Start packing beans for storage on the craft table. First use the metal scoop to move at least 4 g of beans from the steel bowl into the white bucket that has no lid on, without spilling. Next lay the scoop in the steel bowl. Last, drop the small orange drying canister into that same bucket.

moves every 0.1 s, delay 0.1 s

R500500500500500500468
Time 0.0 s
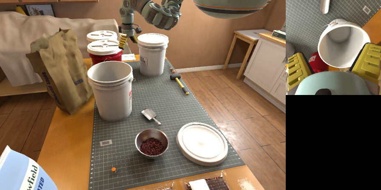C537 R483582480499600500444500417087e516536457

R503503499500497499500
R507507497500493499500
R513513495499488498500e512511499
R517518494499484498500e514517500
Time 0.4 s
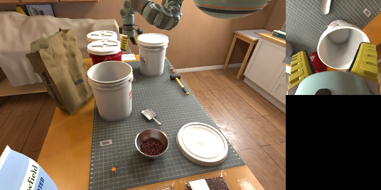C537 R485585479500600500452500412073e518538456

R520521494499482497500e519517500
R522521494499481497500e520518501
R525521495499480497500
R525520495499480498500
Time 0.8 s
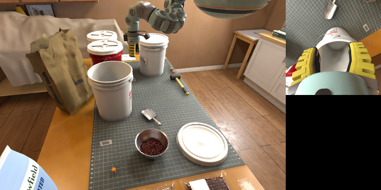C537 R493593477504600499473500404057e524544456

R526521495499480497500e526514503
R526520496500480497500e526517505
R527520497500480497500e527517507
R527519497500480497500
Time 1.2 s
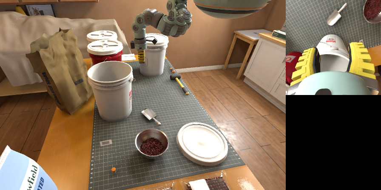C537 R505602475509600500505500400056e537551458

R527518498500480497500
R526518498501480497500
R526517497501480497500e527513511
R526517498501480497500e527513513
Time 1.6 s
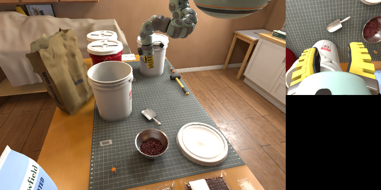C537 R514609474512599504529500404056e545554460

R525515498501480497500
R525515498501480497500
R523515498502480498500
R521515498502480498500e521509514
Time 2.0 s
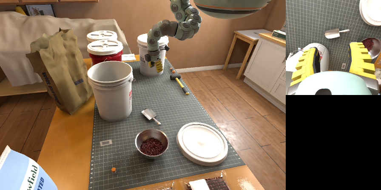C537 R525616473514599510558500419056e558559466

R521514498502481497500e519511516
R520513497502480497500
R518513496502480498500
R516513496502480498500
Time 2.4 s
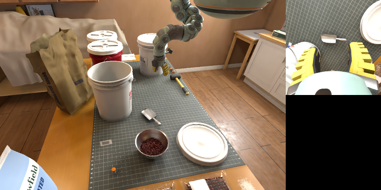C537 R532621471514598516576500435056e564562470

R515513496502480498500
R514513495502480499500
R512513494503480499500
R510513493503480499500e507503498
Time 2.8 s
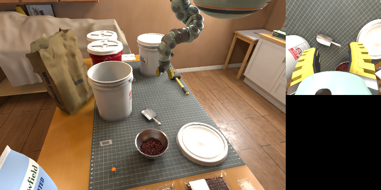C537 R539627469510597524593500462056e570565473

R509513491502480499500
R508513491502481499500
R507513490503480499500
R505512489503480500500
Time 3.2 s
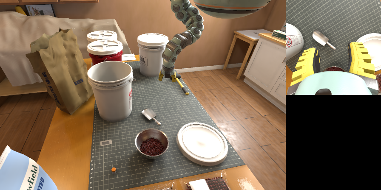C537 R542633466503595531599500490056e571567472

R504512487502480500500
R503513486502480500500
R502513485502480500500
R502513484502480500500
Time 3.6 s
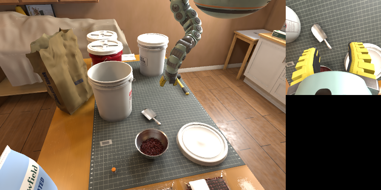C537 R544638461495594534599500515056e571570471

R501513483502480501500
R501512481502480501500
R501512482502481501500
R499511481502482501500
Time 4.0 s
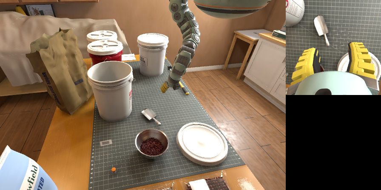C537 R544644453483592535589500545056e569574466

R499510483501485501500
R500507487501488501500
R500504493500493501500
R500502497500497500500
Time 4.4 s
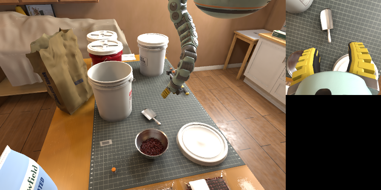C537 R544647447475591533580500559056e566575462

hold
hold
hold
hold
R500503500e501503500
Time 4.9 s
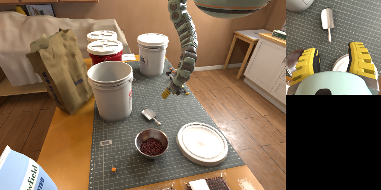C537 R544647447476591533580500560056e566575462

R500508500e501509500
R500514500e501515501
R500519500e500520501
R500525500e499523499
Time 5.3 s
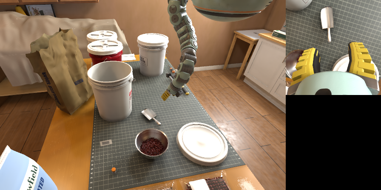C537 R544652447475591533580500560056e566581462

R501529500e497525498
R500527500e498524499
R500524499e499523500
R500522499e500522500
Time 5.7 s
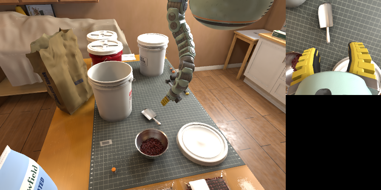C537 R544663447475591533580500560056e565590462

R500521499e501521500
R499522500e501522500
R500523499e500523500
R500523500e500523501
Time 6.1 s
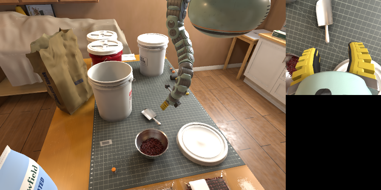C537 R544672447476591533580500560056e565600462

R500522500e500522500
R500521500e501521501
R500521500e501521500
R500522499e500522500
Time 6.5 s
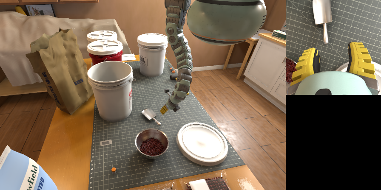C537 R544681447475591533580500560056e565609462

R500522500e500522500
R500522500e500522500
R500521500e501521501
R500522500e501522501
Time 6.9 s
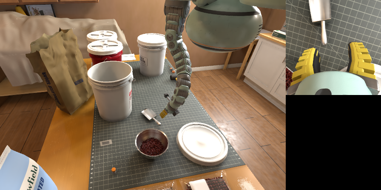C537 R544689447476591533580500560056e565615462

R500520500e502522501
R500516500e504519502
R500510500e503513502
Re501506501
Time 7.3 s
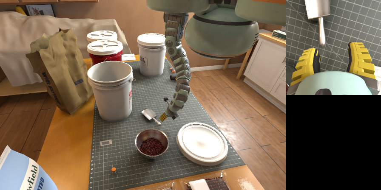C537 R544697447476591532580500560056e567625462

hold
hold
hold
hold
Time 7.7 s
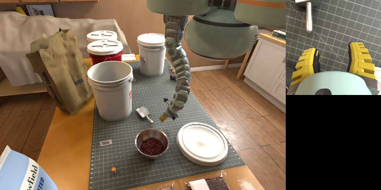C537 R544697447476591533580500560056e566625462

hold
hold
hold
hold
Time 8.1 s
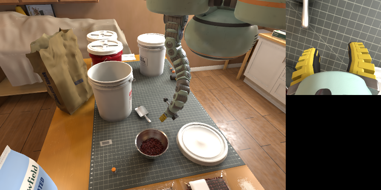C537 R544697447476591533580500560056e566625462

hold
R498501500
R489504503500501500500
R476507506500503500500
R462510510500505500500
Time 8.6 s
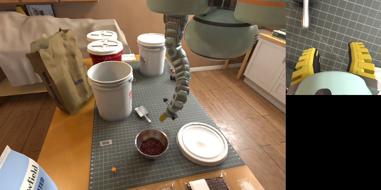C537 R542698447476591533580500560056e565626462

R453511513499505500500
R450510516499505500500
R453507518500505500500
R462504515500504500500
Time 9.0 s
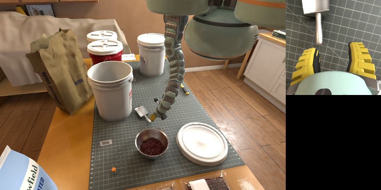C537 R523702454478591535585500553056e551630464

R473503512500503500500
R486502507
hold
hold
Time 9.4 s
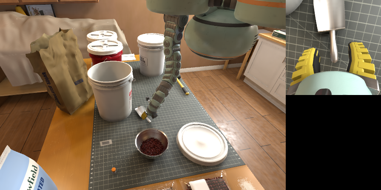C537 R513703458480591536587500550056e546631465

hold
hold
R500502500
R500508500e500507500
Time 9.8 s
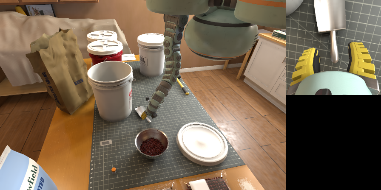C537 R513703458479591535587500550056e546631465

R500513500e501514500
R501514501e502515501
R501508500e501509501
R500503500e500503500
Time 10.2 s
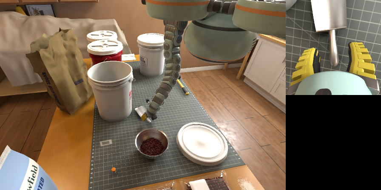C537 R513708458480591536587500550056e546635465

hold
hold
hold
R498505505499503500480
R496510510499505500500
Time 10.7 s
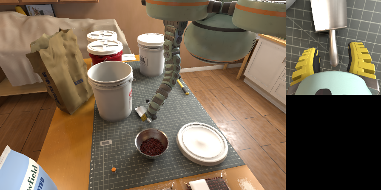C537 R513708458479591536587500550056e546636465

R495512513500504500500
R496513510500503499500
R497513506
R496512504
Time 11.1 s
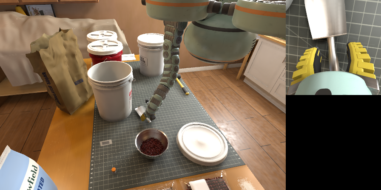C537 R511713462482591536589500545048e542638466

R498507502
R500503502
hold
hold
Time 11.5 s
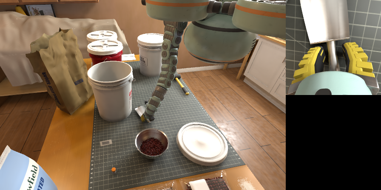C537 R511716464482592536589500545038e539638466

hold
hold
R500502500
R500503500
R500503500
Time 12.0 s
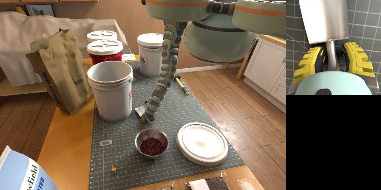C537 R511717464482592536589500545038e538638466

R500503499
R500503500
R500500500
R501500500500500500497
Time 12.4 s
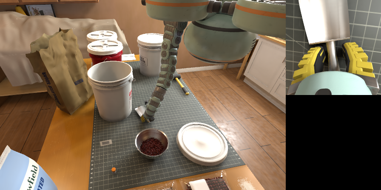C537 R510717464482592536589500545038e538638466

hold
hold
hold
hold
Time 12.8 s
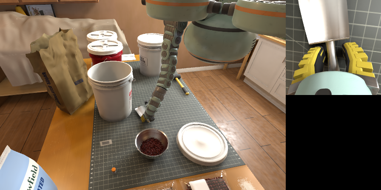C537 R510717464482592536589500545037e538638466

R500498500
R500496500500500500470
hold
hold
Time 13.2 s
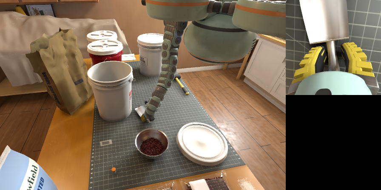C537 R510716463482592536590500545030e539638466

hold
hold
hold
hold
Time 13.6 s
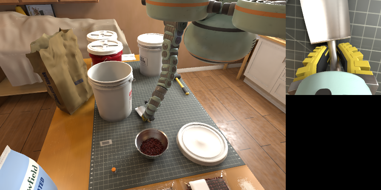C537 R510716463482592536590500545014e539638466

hold
R501493502503500501500
R502485503506499503500
R504479503508499504500
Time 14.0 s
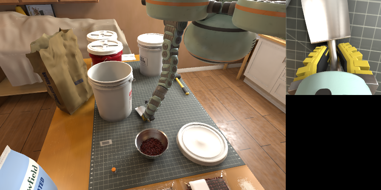C537 R511713464481590539589500545014e542638466

R504477502508499505496
R507477504509500504500
R510477506509500504500
R511478507509500504500
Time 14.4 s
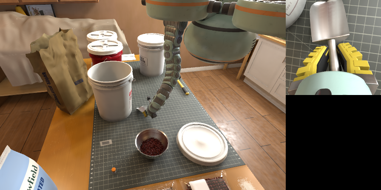C537 R514705465476585547589500546014e547637466

R511479507508500504500
R511482506507500504500
R510485506506501504500
R507491504
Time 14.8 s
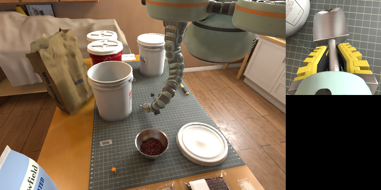C537 R518697468472579555589500546013e554635467

R503496502503500501500
hold
hold
hold
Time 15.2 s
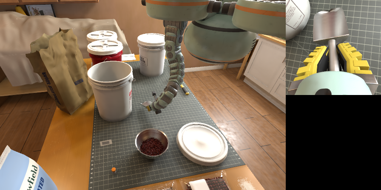C537 R519695468471576557589500545013e556634467

R500496490498498499500
R499490479495496497500
R498483466493493496500
R497479460492491495500
R499476455491490494500
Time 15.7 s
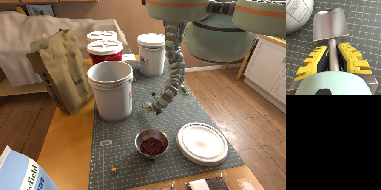C537 R519690459470582550586500551013e557631462

R501475453491490493500
R501473453491490493500
R502472453491490493500
R505472454491490493500
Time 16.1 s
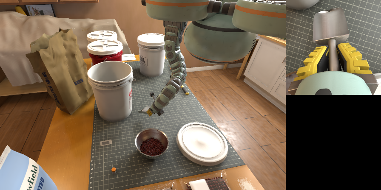C537 R519681442472589536579500562013e557625456

R506472453491490492500e497475475
R507471454492490492500e495473473
R507470455493490491500
R509470455493490491500
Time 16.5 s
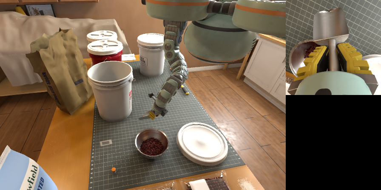C537 R522668421479596520567500574013e555613444

R510469456492490491500
R511468457492490491500
R512468458493490490500
R511468461494491490500
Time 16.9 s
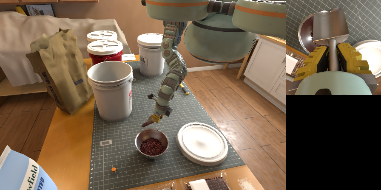C537 R526657406488599509558500582013e551605437

R511470466495492491500
R510476474496493493500
R507483482497495495500
R504490491
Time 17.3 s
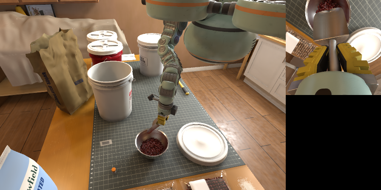C537 R530645392499600501547500588013e542595430

hold
R500499500500500499500
hold
hold
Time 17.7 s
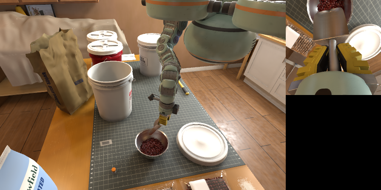C537 R531643390502600500545499589013e540593429

R500500500
R500502500
R500509500e500509501
R500517500e500518501
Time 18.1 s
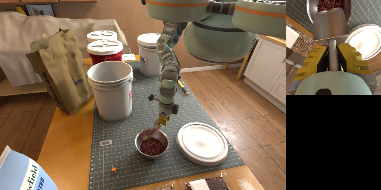C537 R531643389502600500545499589013e540593429

R500522500e501523500
R500520499e501521500
R500515499e500516500
Re500508500
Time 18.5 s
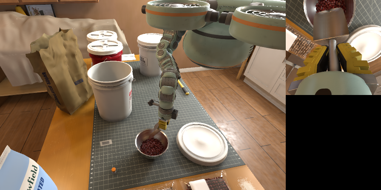C537 R531652389502600500545499589013e540601429

R500501500
hold
R500501501500500500500
hold
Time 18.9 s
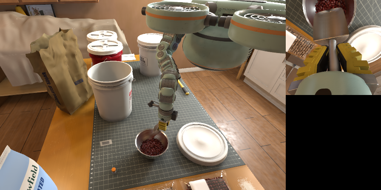C537 R531653389502600500545499589013e540603429

hold
R497504501498500498500
R493511503496500494500
R487520507495500490500
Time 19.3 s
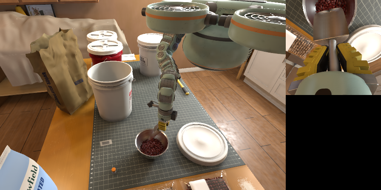C537 R530654390504600498545500589013e540604430

R484527508493500486500
R482529509492500485500
R483528508492500485500
R487524507493500487500
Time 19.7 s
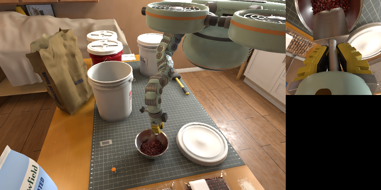C537 R524665393522597489545500589013e531611435

R489519505495501490500
R494515503496500494500
R496514501498500497500
R499514501
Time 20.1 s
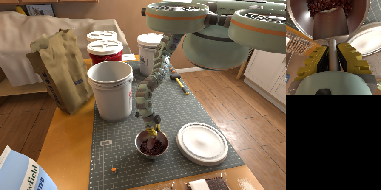C537 R520673395534592482545500589013e521616440

R499514501
R497512502
R491510505
R488507507501500503500
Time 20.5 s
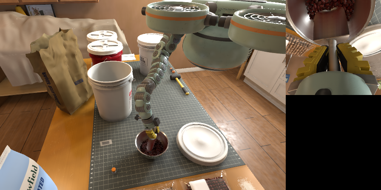C537 R519677395535592482545500589014e517618441

R488503508503500506500
R492499506505500510500
R496495503507500513500
R502491500508500514500
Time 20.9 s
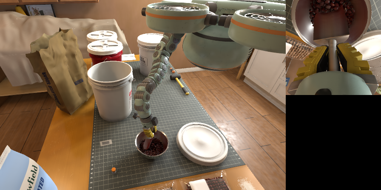C537 R516677397527595485545501589013e519618441

R506486497509500515500
R510483494508501515500
R513481492507501515500
R518482492507499514500
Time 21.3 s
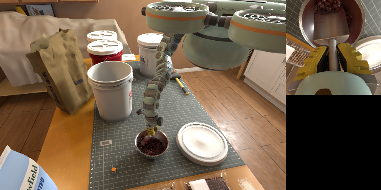C537 R518671396508600495546500589013e529614436

R520484491507498514500
R520489493506496513500
R519493495505492512500
R518498499506488511500
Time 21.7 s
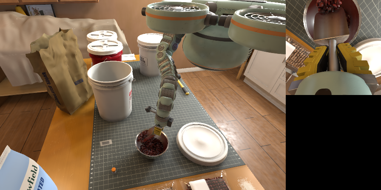C537 R527665392487599504540501591013e541609430

R518501501505486512500
R516501502504486513500e527502502
R517503505503485512500e533509506
R516503506502486512500e536512512
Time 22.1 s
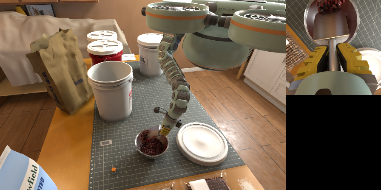C537 R534666393472596507524500597013e548608429

R514505509502486513500e538516515
R514506510501486513500e537516519
R512507511501486514500e532515521
R511508512500485514500e530514524
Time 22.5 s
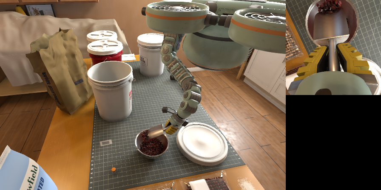C537 R539668396455589501504501600013e562614435

R511508513500485513500
R509508514499486513500
R506509515498486513500
R506510517497486513500
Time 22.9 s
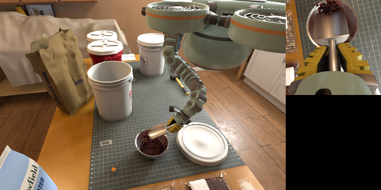C537 R543672401440580490484500599013e574620445

R504510517496486513500
R503511517496486513500
R500512518496486513500
R499512516495486513500
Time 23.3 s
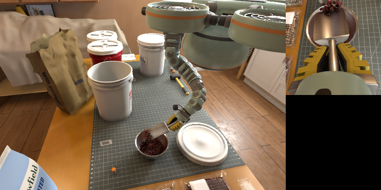C537 R545676408431567473464500593013e582628460

R498513516494486512500
R497511513494489510500
R497509511496491507500
R498505505497495504500
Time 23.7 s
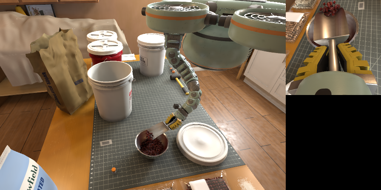C537 R544681414428554456448500586013e582636474

hold
R501501501
R500500501500500501500
hold
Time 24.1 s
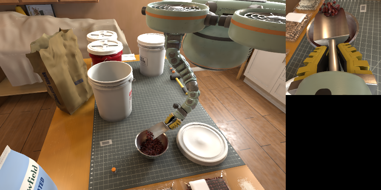C537 R544682415428552453446501584013e581638478

hold
hold
hold
hold
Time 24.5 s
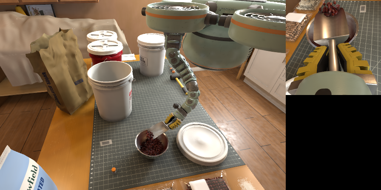C537 R544682415428551453445500584013e581638478

R500499500
R500495500e501495500
R500488500e501488500
R500480500e501480500
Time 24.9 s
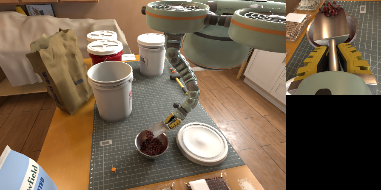C537 R544680415428551453445500584013e582636478

R500474500e501476501
R500472500e501474501
R500474500e501475501
R500475500e500476500
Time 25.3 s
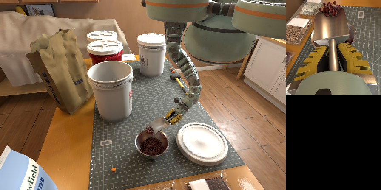C537 R544669415428551453445500584013e582626478

R500477499e500477500
R501478499e500478500
R500478500e500479500
R500479500e500479501
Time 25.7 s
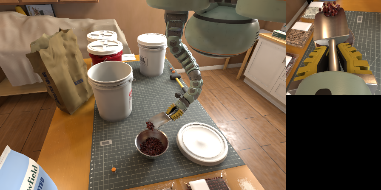C537 R544661415428551453445500584013e582619478

R500484500e498482500
R500492500e497489499
hold
hold
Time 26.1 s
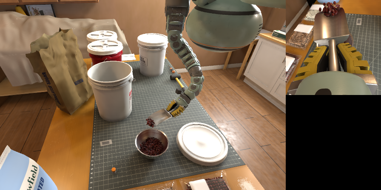C537 R544656415428551453445500584013e581612478

hold
hold
hold
R491493503499503501500
R481485506499506502500
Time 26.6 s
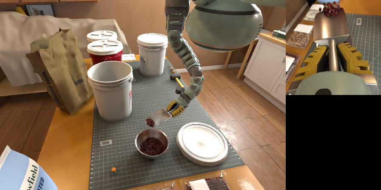C537 R544656415428551453445500584013e581612478

R472478509498509504500
R468474511498510505500
R465472513497511505500
R464472516498512505500
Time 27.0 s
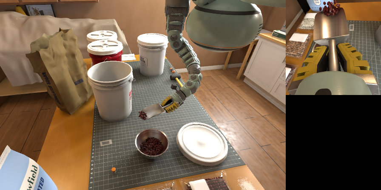C537 R534648419422548460455500589013e581610479

R465473518498513505500
R466473520499513505500
R467474522499513504500
R467474524499513504500
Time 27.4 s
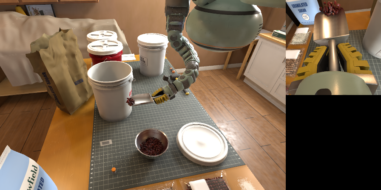C537 R518636427413542475473500596013e579606478

R469475526499514504500
R470476527499514503500
R471478529500515502500
R471479532500516502500
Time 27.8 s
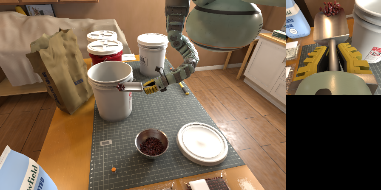C537 R507627436408539490489500599013e578604476

R472480534500516503500
R473482535500516502500
R475485537500517501500
R476486538500518501500
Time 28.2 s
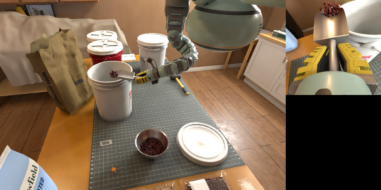C537 R494618452408537513514500599013e573601472

R477487540501517501500e486496487
R478488539501516501500e484495486
R479490538501515501500
R478493534500513501500
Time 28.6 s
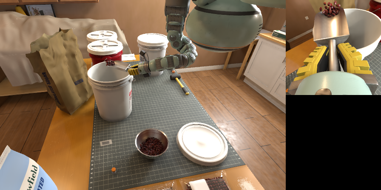C537 R485613468413536534537500593013e567599466

R476499527500508501500
R474504520500504501500
R476506514501501501500
R480505511
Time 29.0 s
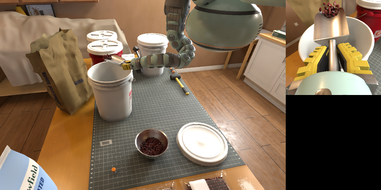C537 R475614479417536544547500588013e558600462

R488504506500499501500
hold
hold
hold
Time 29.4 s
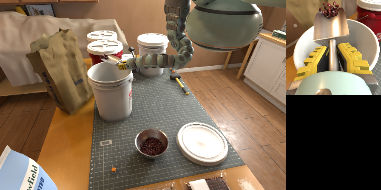C537 R470615481417534543546500589013e555600462

hold
hold
R500500500490504506500
R500499500478509512500
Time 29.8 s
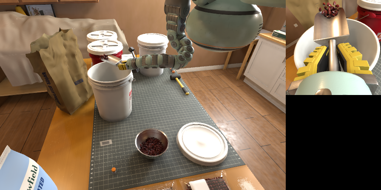C537 R470615481417534543546501589013e555601462

R500499500467514517500
R499499499460517521500e498504502
R500500500456519523500
R500500500455519523500
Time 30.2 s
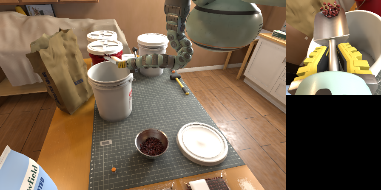C537 R470615481417534543555553565013e555602464

R500500500455519523500
R500500500455519524500
R500499500456519524500
R500500500456519523500e500501501
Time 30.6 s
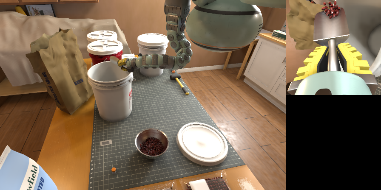C537 R470615481417535543544589512013e554604465

R500499500455519523500
R500500501455519524500
R500500501455519524500
R500500500455519523500
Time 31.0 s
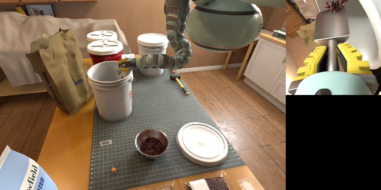C537 R470615481417535543508585447013e554605466

R500499499455518523500e500499499
R499499499457518523500
R500500500462516520500
R500500501470513516500
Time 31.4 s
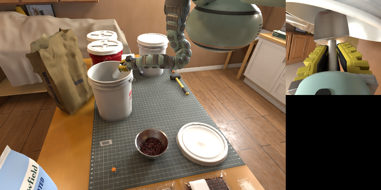C537 R470615481417535543469535411013e554605467

R500500500483507509500
R500499500493503504500
R500499500
R500500500502499499500
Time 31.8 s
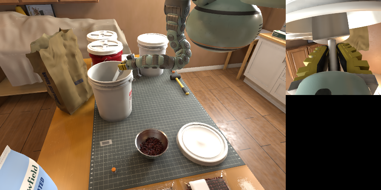C537 R470615481416535543455503411013e554606467

R499500500511495494500
R500500500522491489500
R500499500533487483500e501498497
R500499500541483479500
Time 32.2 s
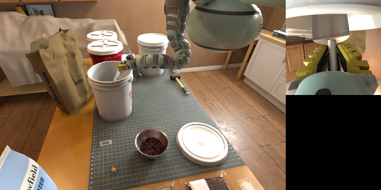C537 R470615481417535543462519410013e553606467

R500500500544481477500
R500500500545481477500e501498499
R500500500545481477500
R500499500545481477500
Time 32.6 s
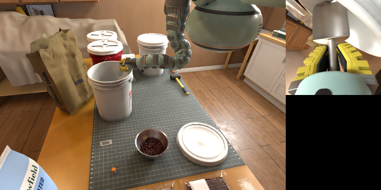C537 R470615481417535543497574433013e554605466

R500500501545481477500e501498498
R500500500545481477500
R500500500545481477500
R500500500545481477500e501497496
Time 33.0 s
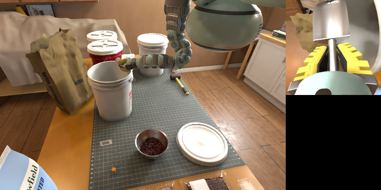C537 R470615481417535543535593493013e554604466

R500500500546481477500
R500500500546481477500
R500499500545481477500e502495496
R500500500544482478500
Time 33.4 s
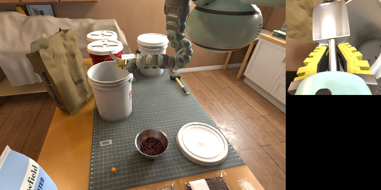C537 R470615481417534543555561557013e555603464

R500500500538484481500
R500500500530487485500
R500500500517493491500
hold
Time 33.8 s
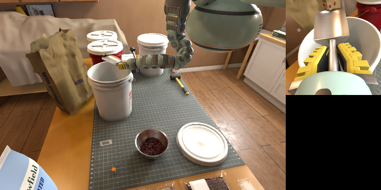C537 R470615481416534543547503588013e555601463

R500499500502500500500
hold
hold
hold
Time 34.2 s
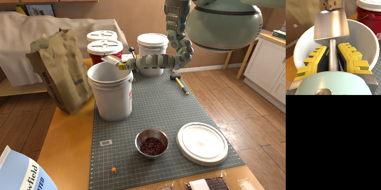C537 R470615481417534544546500589013e555602463

hold
hold
hold
R504499488500497500500
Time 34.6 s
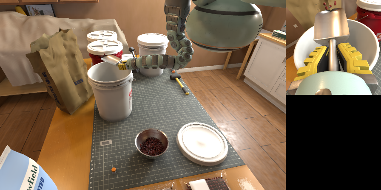C537 R470615481417534544546500589013e555602463

R510499475500494500500
R517500462500490500500e519497501
R522501456500488500500
R528503451500487500500
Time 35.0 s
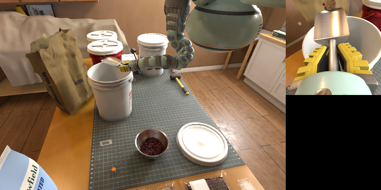C537 R475614470413534535537500593013e562601463

R531504451500487500500
R534507454500487500500
R536510456500486500500
R539514458500486500500
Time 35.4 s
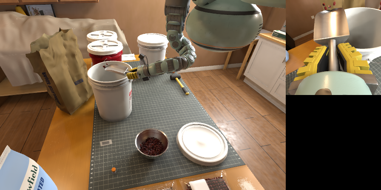C537 R487616453408535520522500598013e568602466

R541517460500486500500
R542521464500486500500
R542525467500486499500
R542528471500486498500
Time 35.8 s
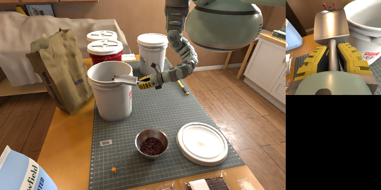C537 R503623436406535502502500600013e575605470

R542532473500486497500
R541537477501485495500
R538540479501485494500
R536543482501485492500
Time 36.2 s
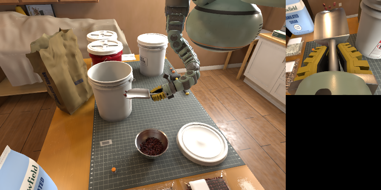C537 R520636425409538484482499598013e579608473

R534546484502485491500
R531547486504486489500
R529547488505486487500
R526543490506488486500
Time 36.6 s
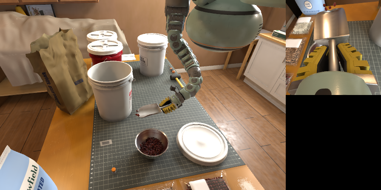C537 R534654418419549467462499593013e579613474

R522538493506489486500
R516529495506492488500
R511521498505494491500
R505511499
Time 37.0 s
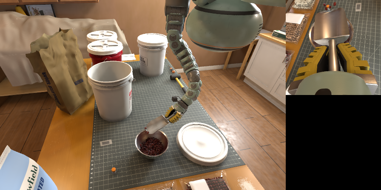C537 R544670415436566461448500585013e577615471

R501504500
R500500500500500499500
R500500500
hold
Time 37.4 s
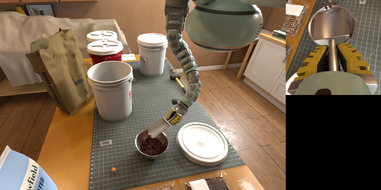C537 R545672415438568461446500584013e577615471

hold
hold
hold
hold
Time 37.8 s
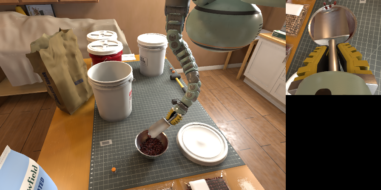C537 R545672415438569461446500584013e577615471

R498502499502500497500
R495504497504500494500
R492506495506501490500
R492508495508501487500
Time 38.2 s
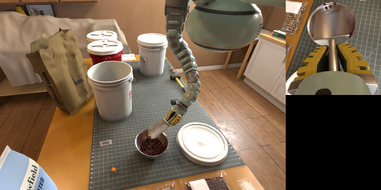C537 R544674414442573464446500584013e575613468

R492509494509500486500
R491509493509500486500
R492507493507500487500
R493506494506500489500
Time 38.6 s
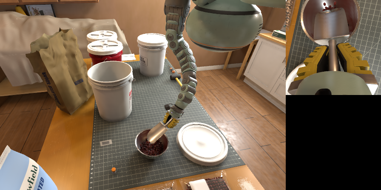C537 R540677412458587474447500585013e569610459

R496507496505499491500
R497509497503499494500
R497511498
R497512499
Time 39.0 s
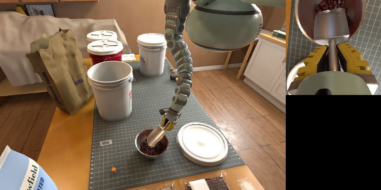C537 R538680410467592479446500584013e564610455

R498513498
R499513500500500500534
R499508499
hold
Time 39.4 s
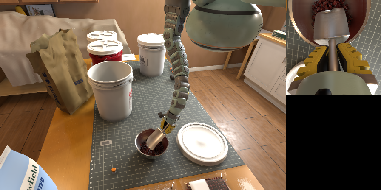C537 R537686410467592479447500585013e558613453

hold
hold
hold
hold
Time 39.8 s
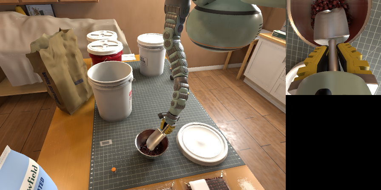C537 R537686410467592479447500585013e558613453

hold
hold
hold
hold
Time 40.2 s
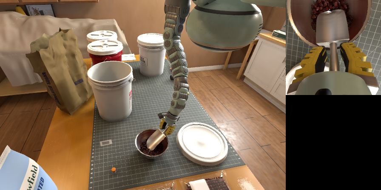C537 R537686410467592479447500585038e558613453

hold
hold
hold
hold
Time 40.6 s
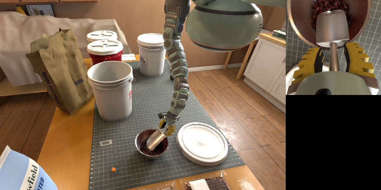C537 R537686410467592479447500585044e558613453

hold
hold
hold
hold
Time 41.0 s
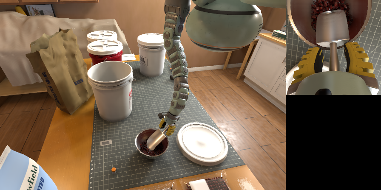C537 R537686410467592479447500585044e558613453

hold
R504489502
R506479503500500500507
R504473502500500501500
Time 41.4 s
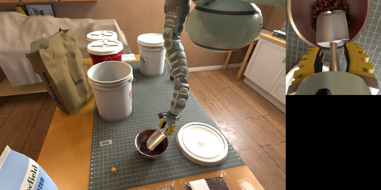C537 R538685410467592479446500584044e559612454

R495471496499499502500
R482472485498498503500
R471476476498497504500
R461476468497496506500
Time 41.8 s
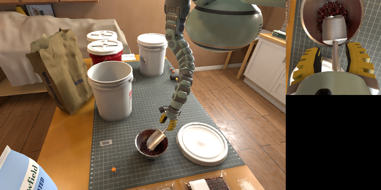C537 R537674409467592477445501584052e566607455

R461475468497495505500
R460473469497495504500
R461471470497495504500
R461470471496496504500
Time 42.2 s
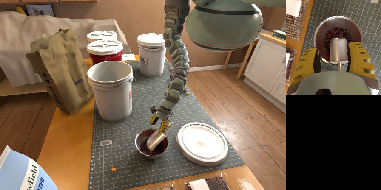C537 R519662394461588471439500580052e552601445

R462468472496496504500
R462467474496496504500
R463465475496495504500
R463464477496495503500
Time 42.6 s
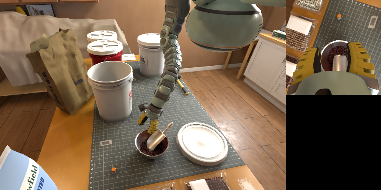C537 R505651385458584465436500576052e542596440

R463462478496495503500
R464461480496495504500
R464459481496496504500
R466459483496495503500
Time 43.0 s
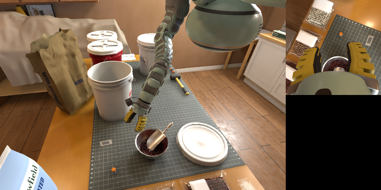C537 R489634375456579457430500571052e523583435

R466457484496495503500
R468457486496495503500
R468455486496495503500e472466496
R471457489496495503500
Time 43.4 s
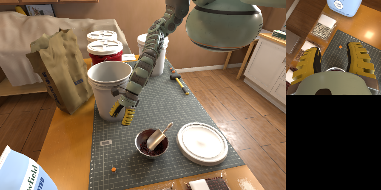C537 R475616369456575450426500567052e509569433

R476459490495495503500
R480467493496496503500e483470500
R486476495e487472497
R493488497499499501500e493483498
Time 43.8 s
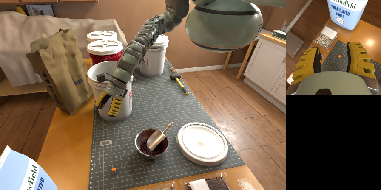C537 R466602365456570444422500562052e503560433

Re498493499
R501503501
hold
hold
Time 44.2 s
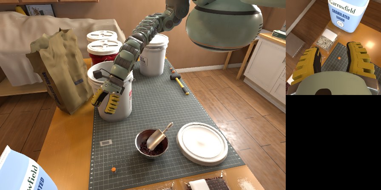C537 R465599365456569443421500562052e502555433

hold
hold
R500501500e500501500
R500504500e500504500
R500509500e500509500
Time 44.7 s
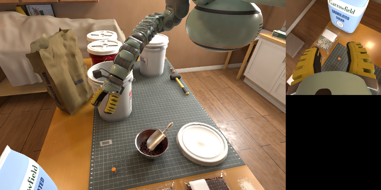C537 R464600365456569443421500562052e502556433

R500512500e500512500
R500515500e500515500
R500518500e500518500
R500522500e500521500
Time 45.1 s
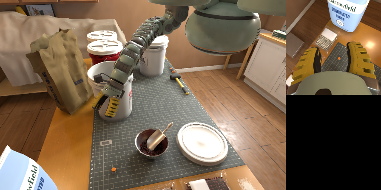C537 R464606365456569443421500562052e502562433

R500524500e500524500
R500527500e500526500
R500528500e500527500
R500526500e500525500
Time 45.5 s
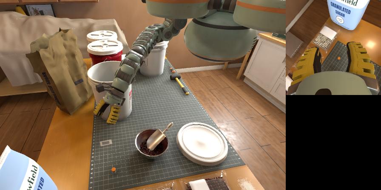C537 R464617365456569443421500562052e502572433

R500525500e500524500
R500525500e500524500
R500524500e500524500
R500524500e501525500
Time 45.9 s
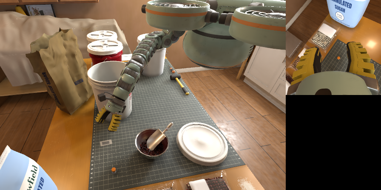C537 R464626365456569443421500562052e502580432

R500524500e499525501
R500525500e500525500
R500524500e500524500
R500523500e500523500
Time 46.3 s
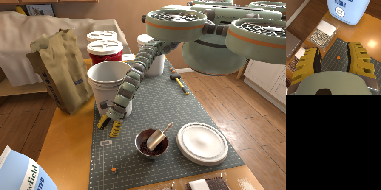C537 R464637365456569443421500562052e502592433

R500522500e500522500
R500523500e500523500
R500523500e500523500
R500522500e500522500
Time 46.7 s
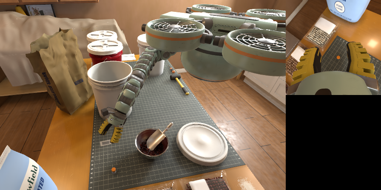C537 R464645365456569443421500562052e502599432

R500522500e500522500
R500522500e500522500
R500521500e500521500
R500519500e499520501
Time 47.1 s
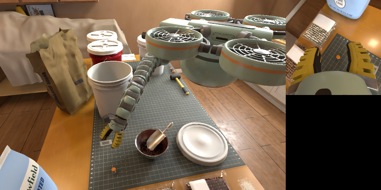C537 R464655365456569443421500562052e502610433

R500522500e500522500
R500524500e500524500
R500525500e500524500
R500524500e500524500
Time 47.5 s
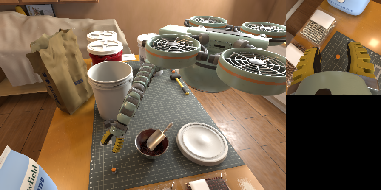C537 R464664365456569443421500562052e502620432

R500523500e500523500
R500523500e500523500
R500523500e500523500
R500522500e500522500
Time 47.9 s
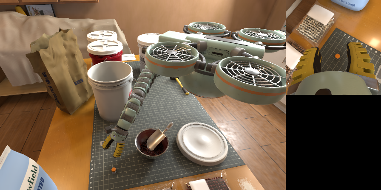C537 R464674365456569443421500562052e502629433

R500521500e500521500
R500520500e500520500
R500516500e499516501
R500518500e500518500
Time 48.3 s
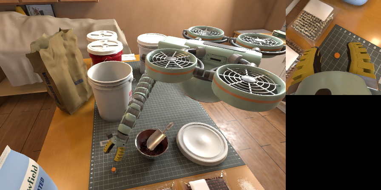C537 R464681365456569443421500562052e502637433

R500521500e500521500
R500523500e500523500
R500523500e500523500
R500522500e499522501
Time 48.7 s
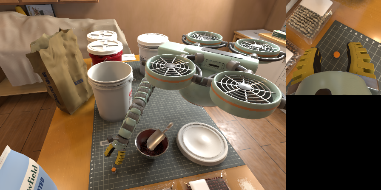C537 R464690365456569443421500562052e502646433

R500520500e499521501
R500516500e500521501
R500513500e499516501
R500509500
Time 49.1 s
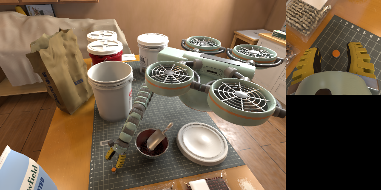C537 R465697365456569443421500562052e502652433

R499506500e499506500
hold
R500502500
hold
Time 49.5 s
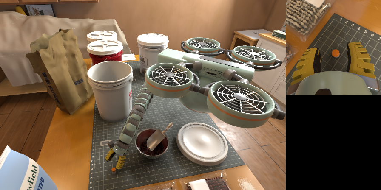C537 R464699365456569443421500562052e502655433

hold
hold
hold
hold
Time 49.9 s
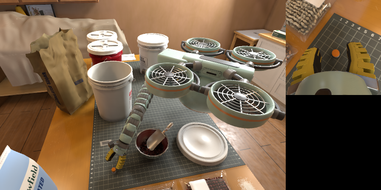C537 R464699365456569443421500562052e502655433

hold
R498511499500500500493
R496521498
R496526498
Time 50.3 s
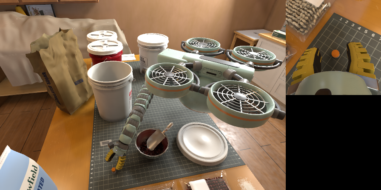C537 R463703364456569443421500562050e501657432

R497522498
R498520499
R499518499
R499516498
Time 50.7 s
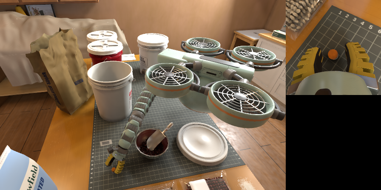C537 R463711364456569443421500562046e502662430

R499514498
R499509499
hold
hold
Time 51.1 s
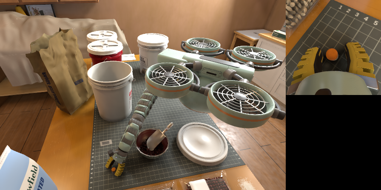C537 R462715363456569443421500562046e502665428

R500500500500500500466
R500501500
hold
hold
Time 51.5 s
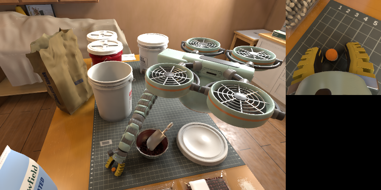C537 R462715363456569443421500562046e502665428

hold
hold
hold
hold
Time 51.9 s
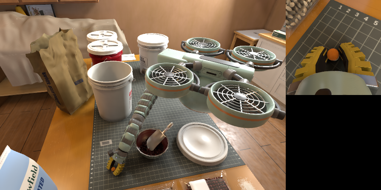C537 R462715363456569443421500562023e502665428

hold
hold
hold
R500501501501500500492
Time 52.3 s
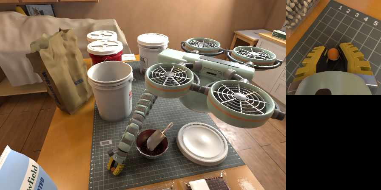C537 R462715363456569443421500562021e502665428

hold
hold
hold
R500501500
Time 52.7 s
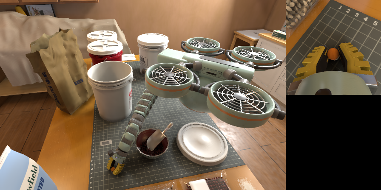C537 R462715363456569443421500562020e502665428

hold
hold
hold
hold
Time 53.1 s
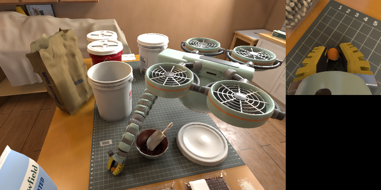C537 R462715363456569443421500562020e502664428

hold
hold
hold
hold
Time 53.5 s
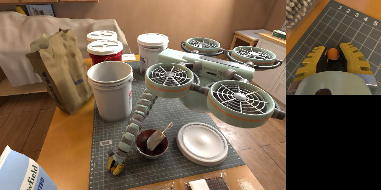C537 R462715363456569443421500562020e502664428

hold
hold
hold
hold
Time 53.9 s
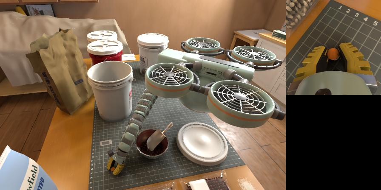C537 R462715363456569443421500562020e502664428

hold
hold
hold
hold
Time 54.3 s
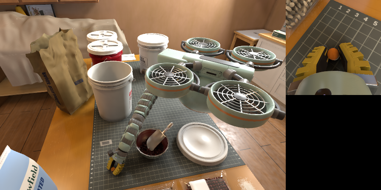C537 R462715363456569443421500562020e502664428

hold
hold
hold
hold
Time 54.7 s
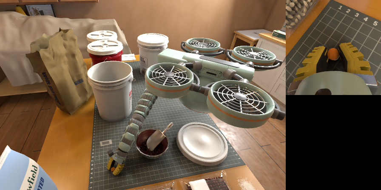C537 R462715363456569443421500562020e502664428

hold
hold
hold
hold
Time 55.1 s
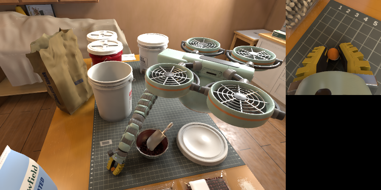C537 R462715363456569443421500562020e502664428

hold
hold
hold
hold
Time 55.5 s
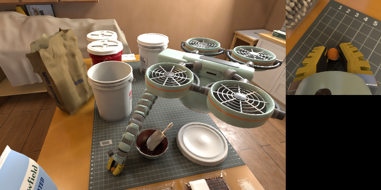C537 R462715363456569443421500562020e502664428

hold
hold
hold
hold
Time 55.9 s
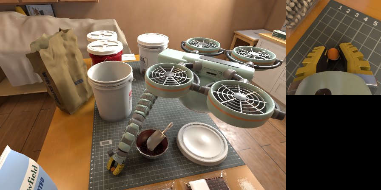C537 R462715363456569443421500562020e502664428

hold
hold
hold
hold
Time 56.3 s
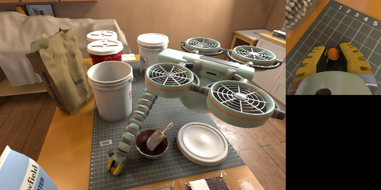C537 R462715363456569443421500562020e502664428

hold
hold
hold
hold
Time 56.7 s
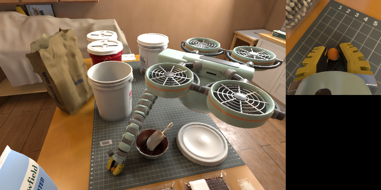C537 R462715363456569443421500562020e502664428

hold
hold
hold
hold
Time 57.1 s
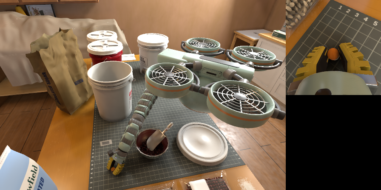C537 R462715363456569443421500562020e502664428

hold
hold
hold
hold
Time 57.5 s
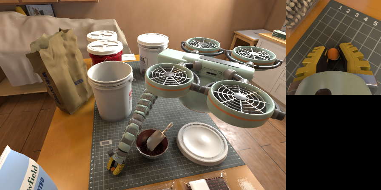C537 R462715363456569443421500562020e502664428

hold
hold
hold
hold
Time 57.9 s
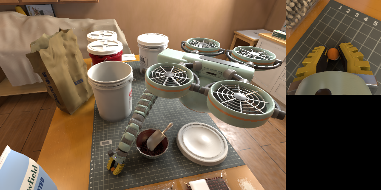C537 R462715363456569443421500562020e502664428

hold
hold
hold
hold
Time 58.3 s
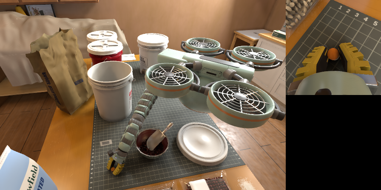C537 R462715363456569443421500562020e502664428

hold
hold
hold
hold
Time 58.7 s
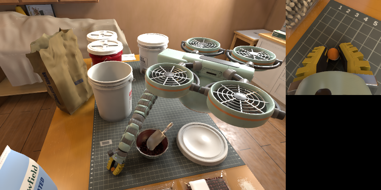C537 R462715363456569443421500562020e502664428

hold
hold
hold
hold
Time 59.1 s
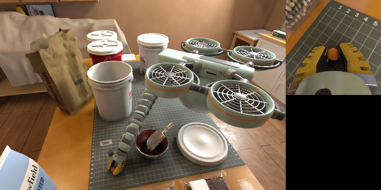C537 R462715363456569443421500562020e502664428

hold
hold
hold
hold
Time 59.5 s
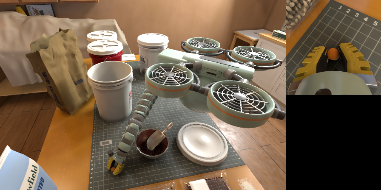C537 R462715363456569443421500562020e502664428

hold
hold
hold
hold
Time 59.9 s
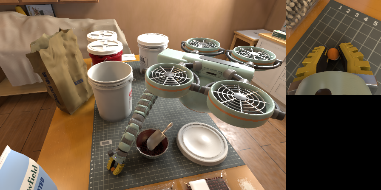C537 R462715363456569443421500562020e502664428

hold
hold
hold
hold
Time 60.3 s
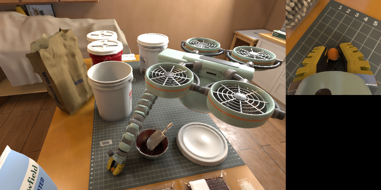C537 R462715363456569443421500562020e502664428

hold
hold
hold
hold
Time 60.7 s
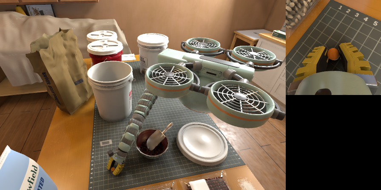C537 R462715363456569443421500562020e502664428

hold
hold
hold
hold
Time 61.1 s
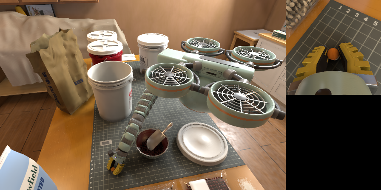C537 R462715363456569443421500562020e502664428

hold
hold
hold
hold
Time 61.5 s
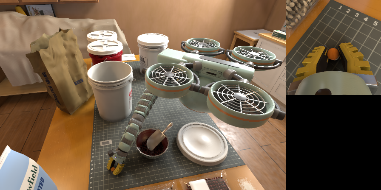C537 R462715363456569443421500562020e502664428

hold
hold
hold
hold
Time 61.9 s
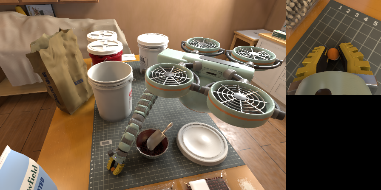C537 R462715363456569443421500562020e502665428

hold
hold
hold
hold
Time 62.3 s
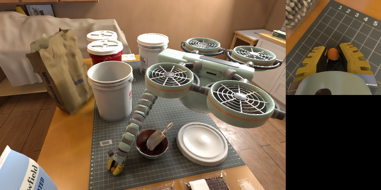C537 R462715363456569443421500562020e502665428

hold
hold
hold
R501500501
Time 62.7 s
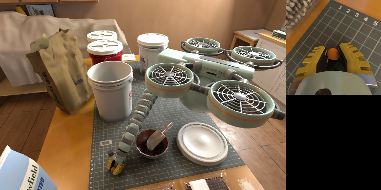C537 R462715363456569443421500562020e502665428

R501498501
R500494500e500497501
R499489499499500500505e500492500
R499485499e500486500
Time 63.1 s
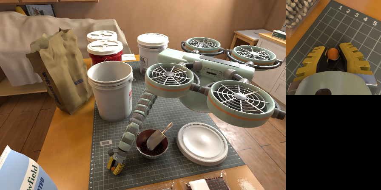C537 R462712363456570444421500562020e502663428

R500482500e500482500
R501480500e500481500
R500476500e500477500
R500474500e500475500
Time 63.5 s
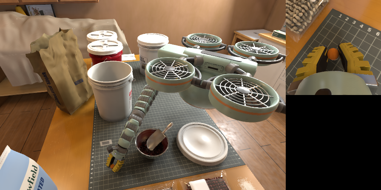C537 R462705363456569443421500562020e502657428

R500471500e499472500
R500470500e499471501
R499473500e499473500
R500476500e500475500
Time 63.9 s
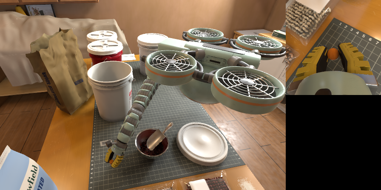C537 R462694363455569443421500562020e502646429

R500477500e500477500
R500475500e500475500
R500475500e500475500
R500476500e500475500
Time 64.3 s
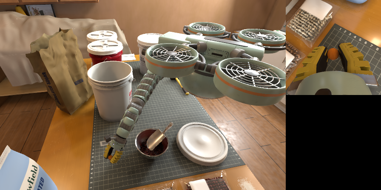C537 R462684363456569443421500562020e502636429

R500478500e500478500
R500479500e500479500
R501479500e501479500
R500477500e500477500
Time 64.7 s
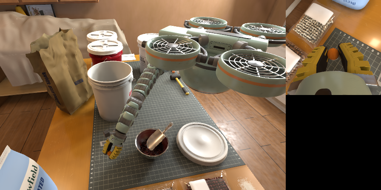C537 R462675363456569443421500562020e502627429

R500477500e500478500
R500477500e500477500
R500478500e500477500
R500478500e500478500
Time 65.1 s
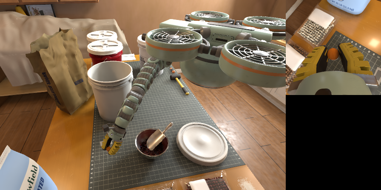C537 R462664363455569443421500562020e502615429

R500479500e500479500
R500478500e500479500
R500477500e500477500
R500476500e500476500
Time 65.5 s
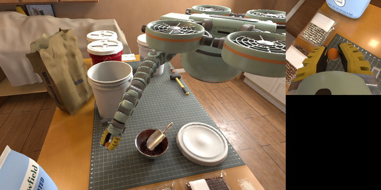C537 R462657363456569443421500562020e502609429

R499477500e500477499
R500478500e500477499
R501475500e500475500
R500475500e500475500
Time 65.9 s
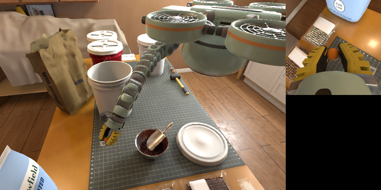C537 R462647363456569443421500562020e502599429

R499476500e500476500
R500477500e500476500
R500477500e500477500
R500477500e500478500
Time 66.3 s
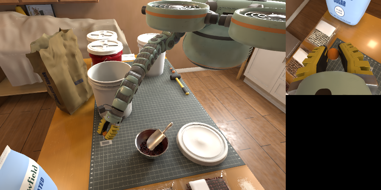C537 R462636363455569443421500562020e502587429

R500478500e500478500
R500478500e500478500
R500478500e500478500
R501477500e500477500
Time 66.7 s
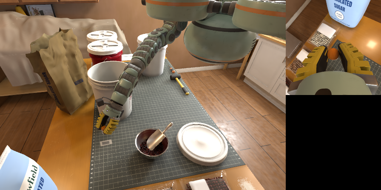C537 R462628363456569443421500562020e502580429

R500477500e500477500
R500479500e500478499
R500482500e501481499
R500485500e501484499
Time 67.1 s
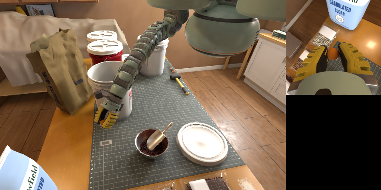C537 R462619363456569443421500562020e502571429

R500489500e501488499
R500492500
R501495500
hold
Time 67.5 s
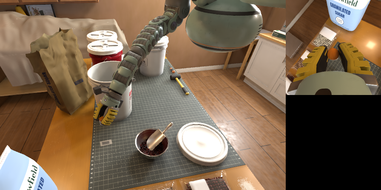C537 R462615363456569443421500562020e502566428

hold
hold
hold
Re501505501
Re503508503
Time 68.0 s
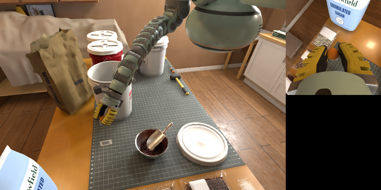C537 R462615363456569443421500562020e502566429

Re503511502
Re504511502
R498500501
R491499507501503500500
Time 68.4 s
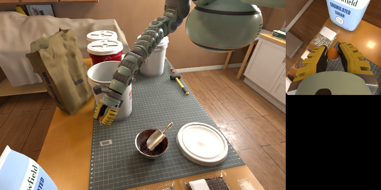C537 R462615363456569443421500562020e503569429

R482499515502507499500e492495505
R472498525503511498500e484483507
R465497532503514497500e480477509
R462495539503516497500
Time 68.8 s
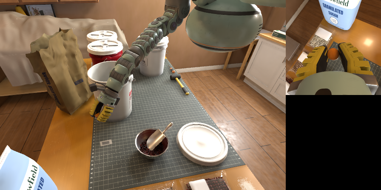C537 R454615371451572450429500570020e498565432

R463496543503517496500
R465494545503517497500e481497520
R467493546503518497500e485499521
R470494548502518496500e486501523
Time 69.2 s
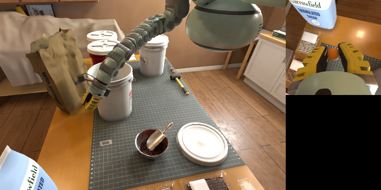C537 R439612388444575465447500585020e491563440

R473495550502518495500e487503523
R477494551502518495500e490504523
R480495553502519496500e493507522
R483494553502519496500e494508519
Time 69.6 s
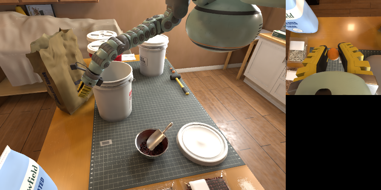C537 R430610406442579480467500594020e487564448

R487497555502519495500
R491496554501519495500
R494497554501520495500
R497498552501519495500
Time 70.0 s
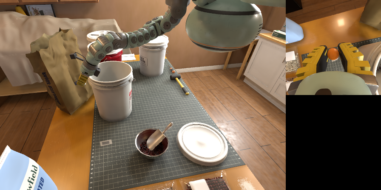C537 R424608428444583496493500600020e486567456

R500500552501519495500
R504501552500519495500e503511509
R507502550500519495500
R511504549500519494500
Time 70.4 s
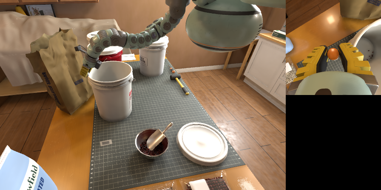C537 R424607449450586509519501598020e487571461

R513505547499519495500
R517507545499520495500
R519508542499519495500
R521509540499519495500
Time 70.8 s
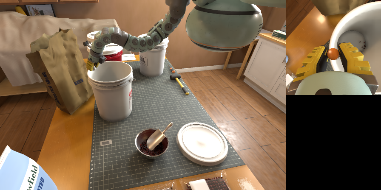C537 R429609469460589519545501589020e489575465

R523511538498519495500
R526513536498519495500
R528515533497518496500e513503505
R526522526498516496500
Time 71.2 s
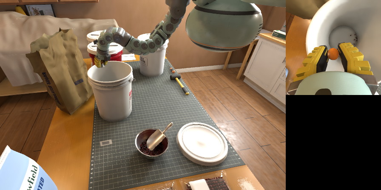C537 R438613484471592525567501574020e491579468

R521529521498513497500
R513538512499508498500
R506540505
R502536500
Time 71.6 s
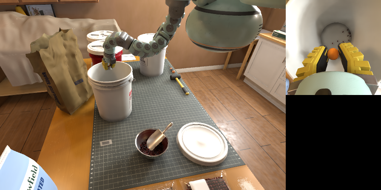C537 R447627493481594527580499560020e497586471

R500527499500500501500
R500515498
hold
hold
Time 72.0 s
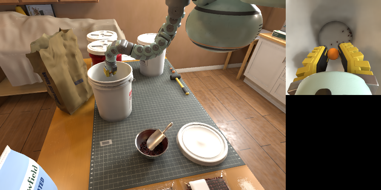C537 R447636493480594528580499560020e498590472

R500500500
hold
R500500500500500500529
R500500500
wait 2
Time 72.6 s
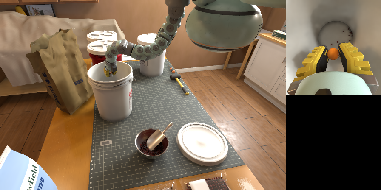C537 R447636493480594527580500560025e498590472

hold
hold
hold
hold
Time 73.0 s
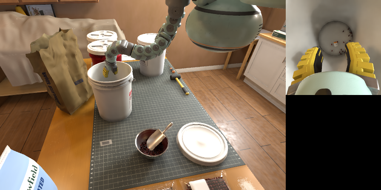C537 R447636493480594527580500560047e498590472

R500494500500500500513
R500484500
R500472500
R500464500e496477493
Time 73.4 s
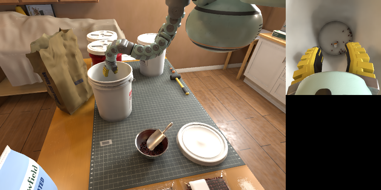C537 R447632493480594527580500560047e498587471

R500464499
R499469500
R499480500
R500491501500500500500
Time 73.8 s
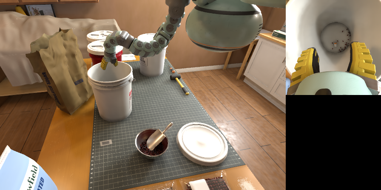C537 R447619493479594527580500560061e496581469

hold
hold
hold
hold
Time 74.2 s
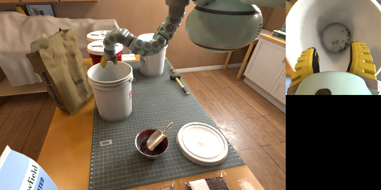C537 R447617493479594527580500560061e496579468

hold
hold
hold
hold
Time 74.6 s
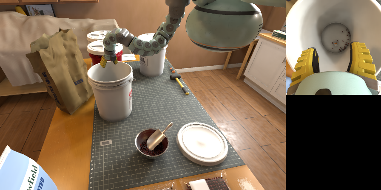C537 R447617493479594527580500560061e496579468

hold
hold
hold
hold
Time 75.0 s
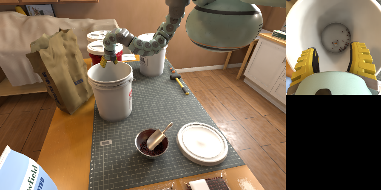C537 R447617493479594527580500560061e496579468

done
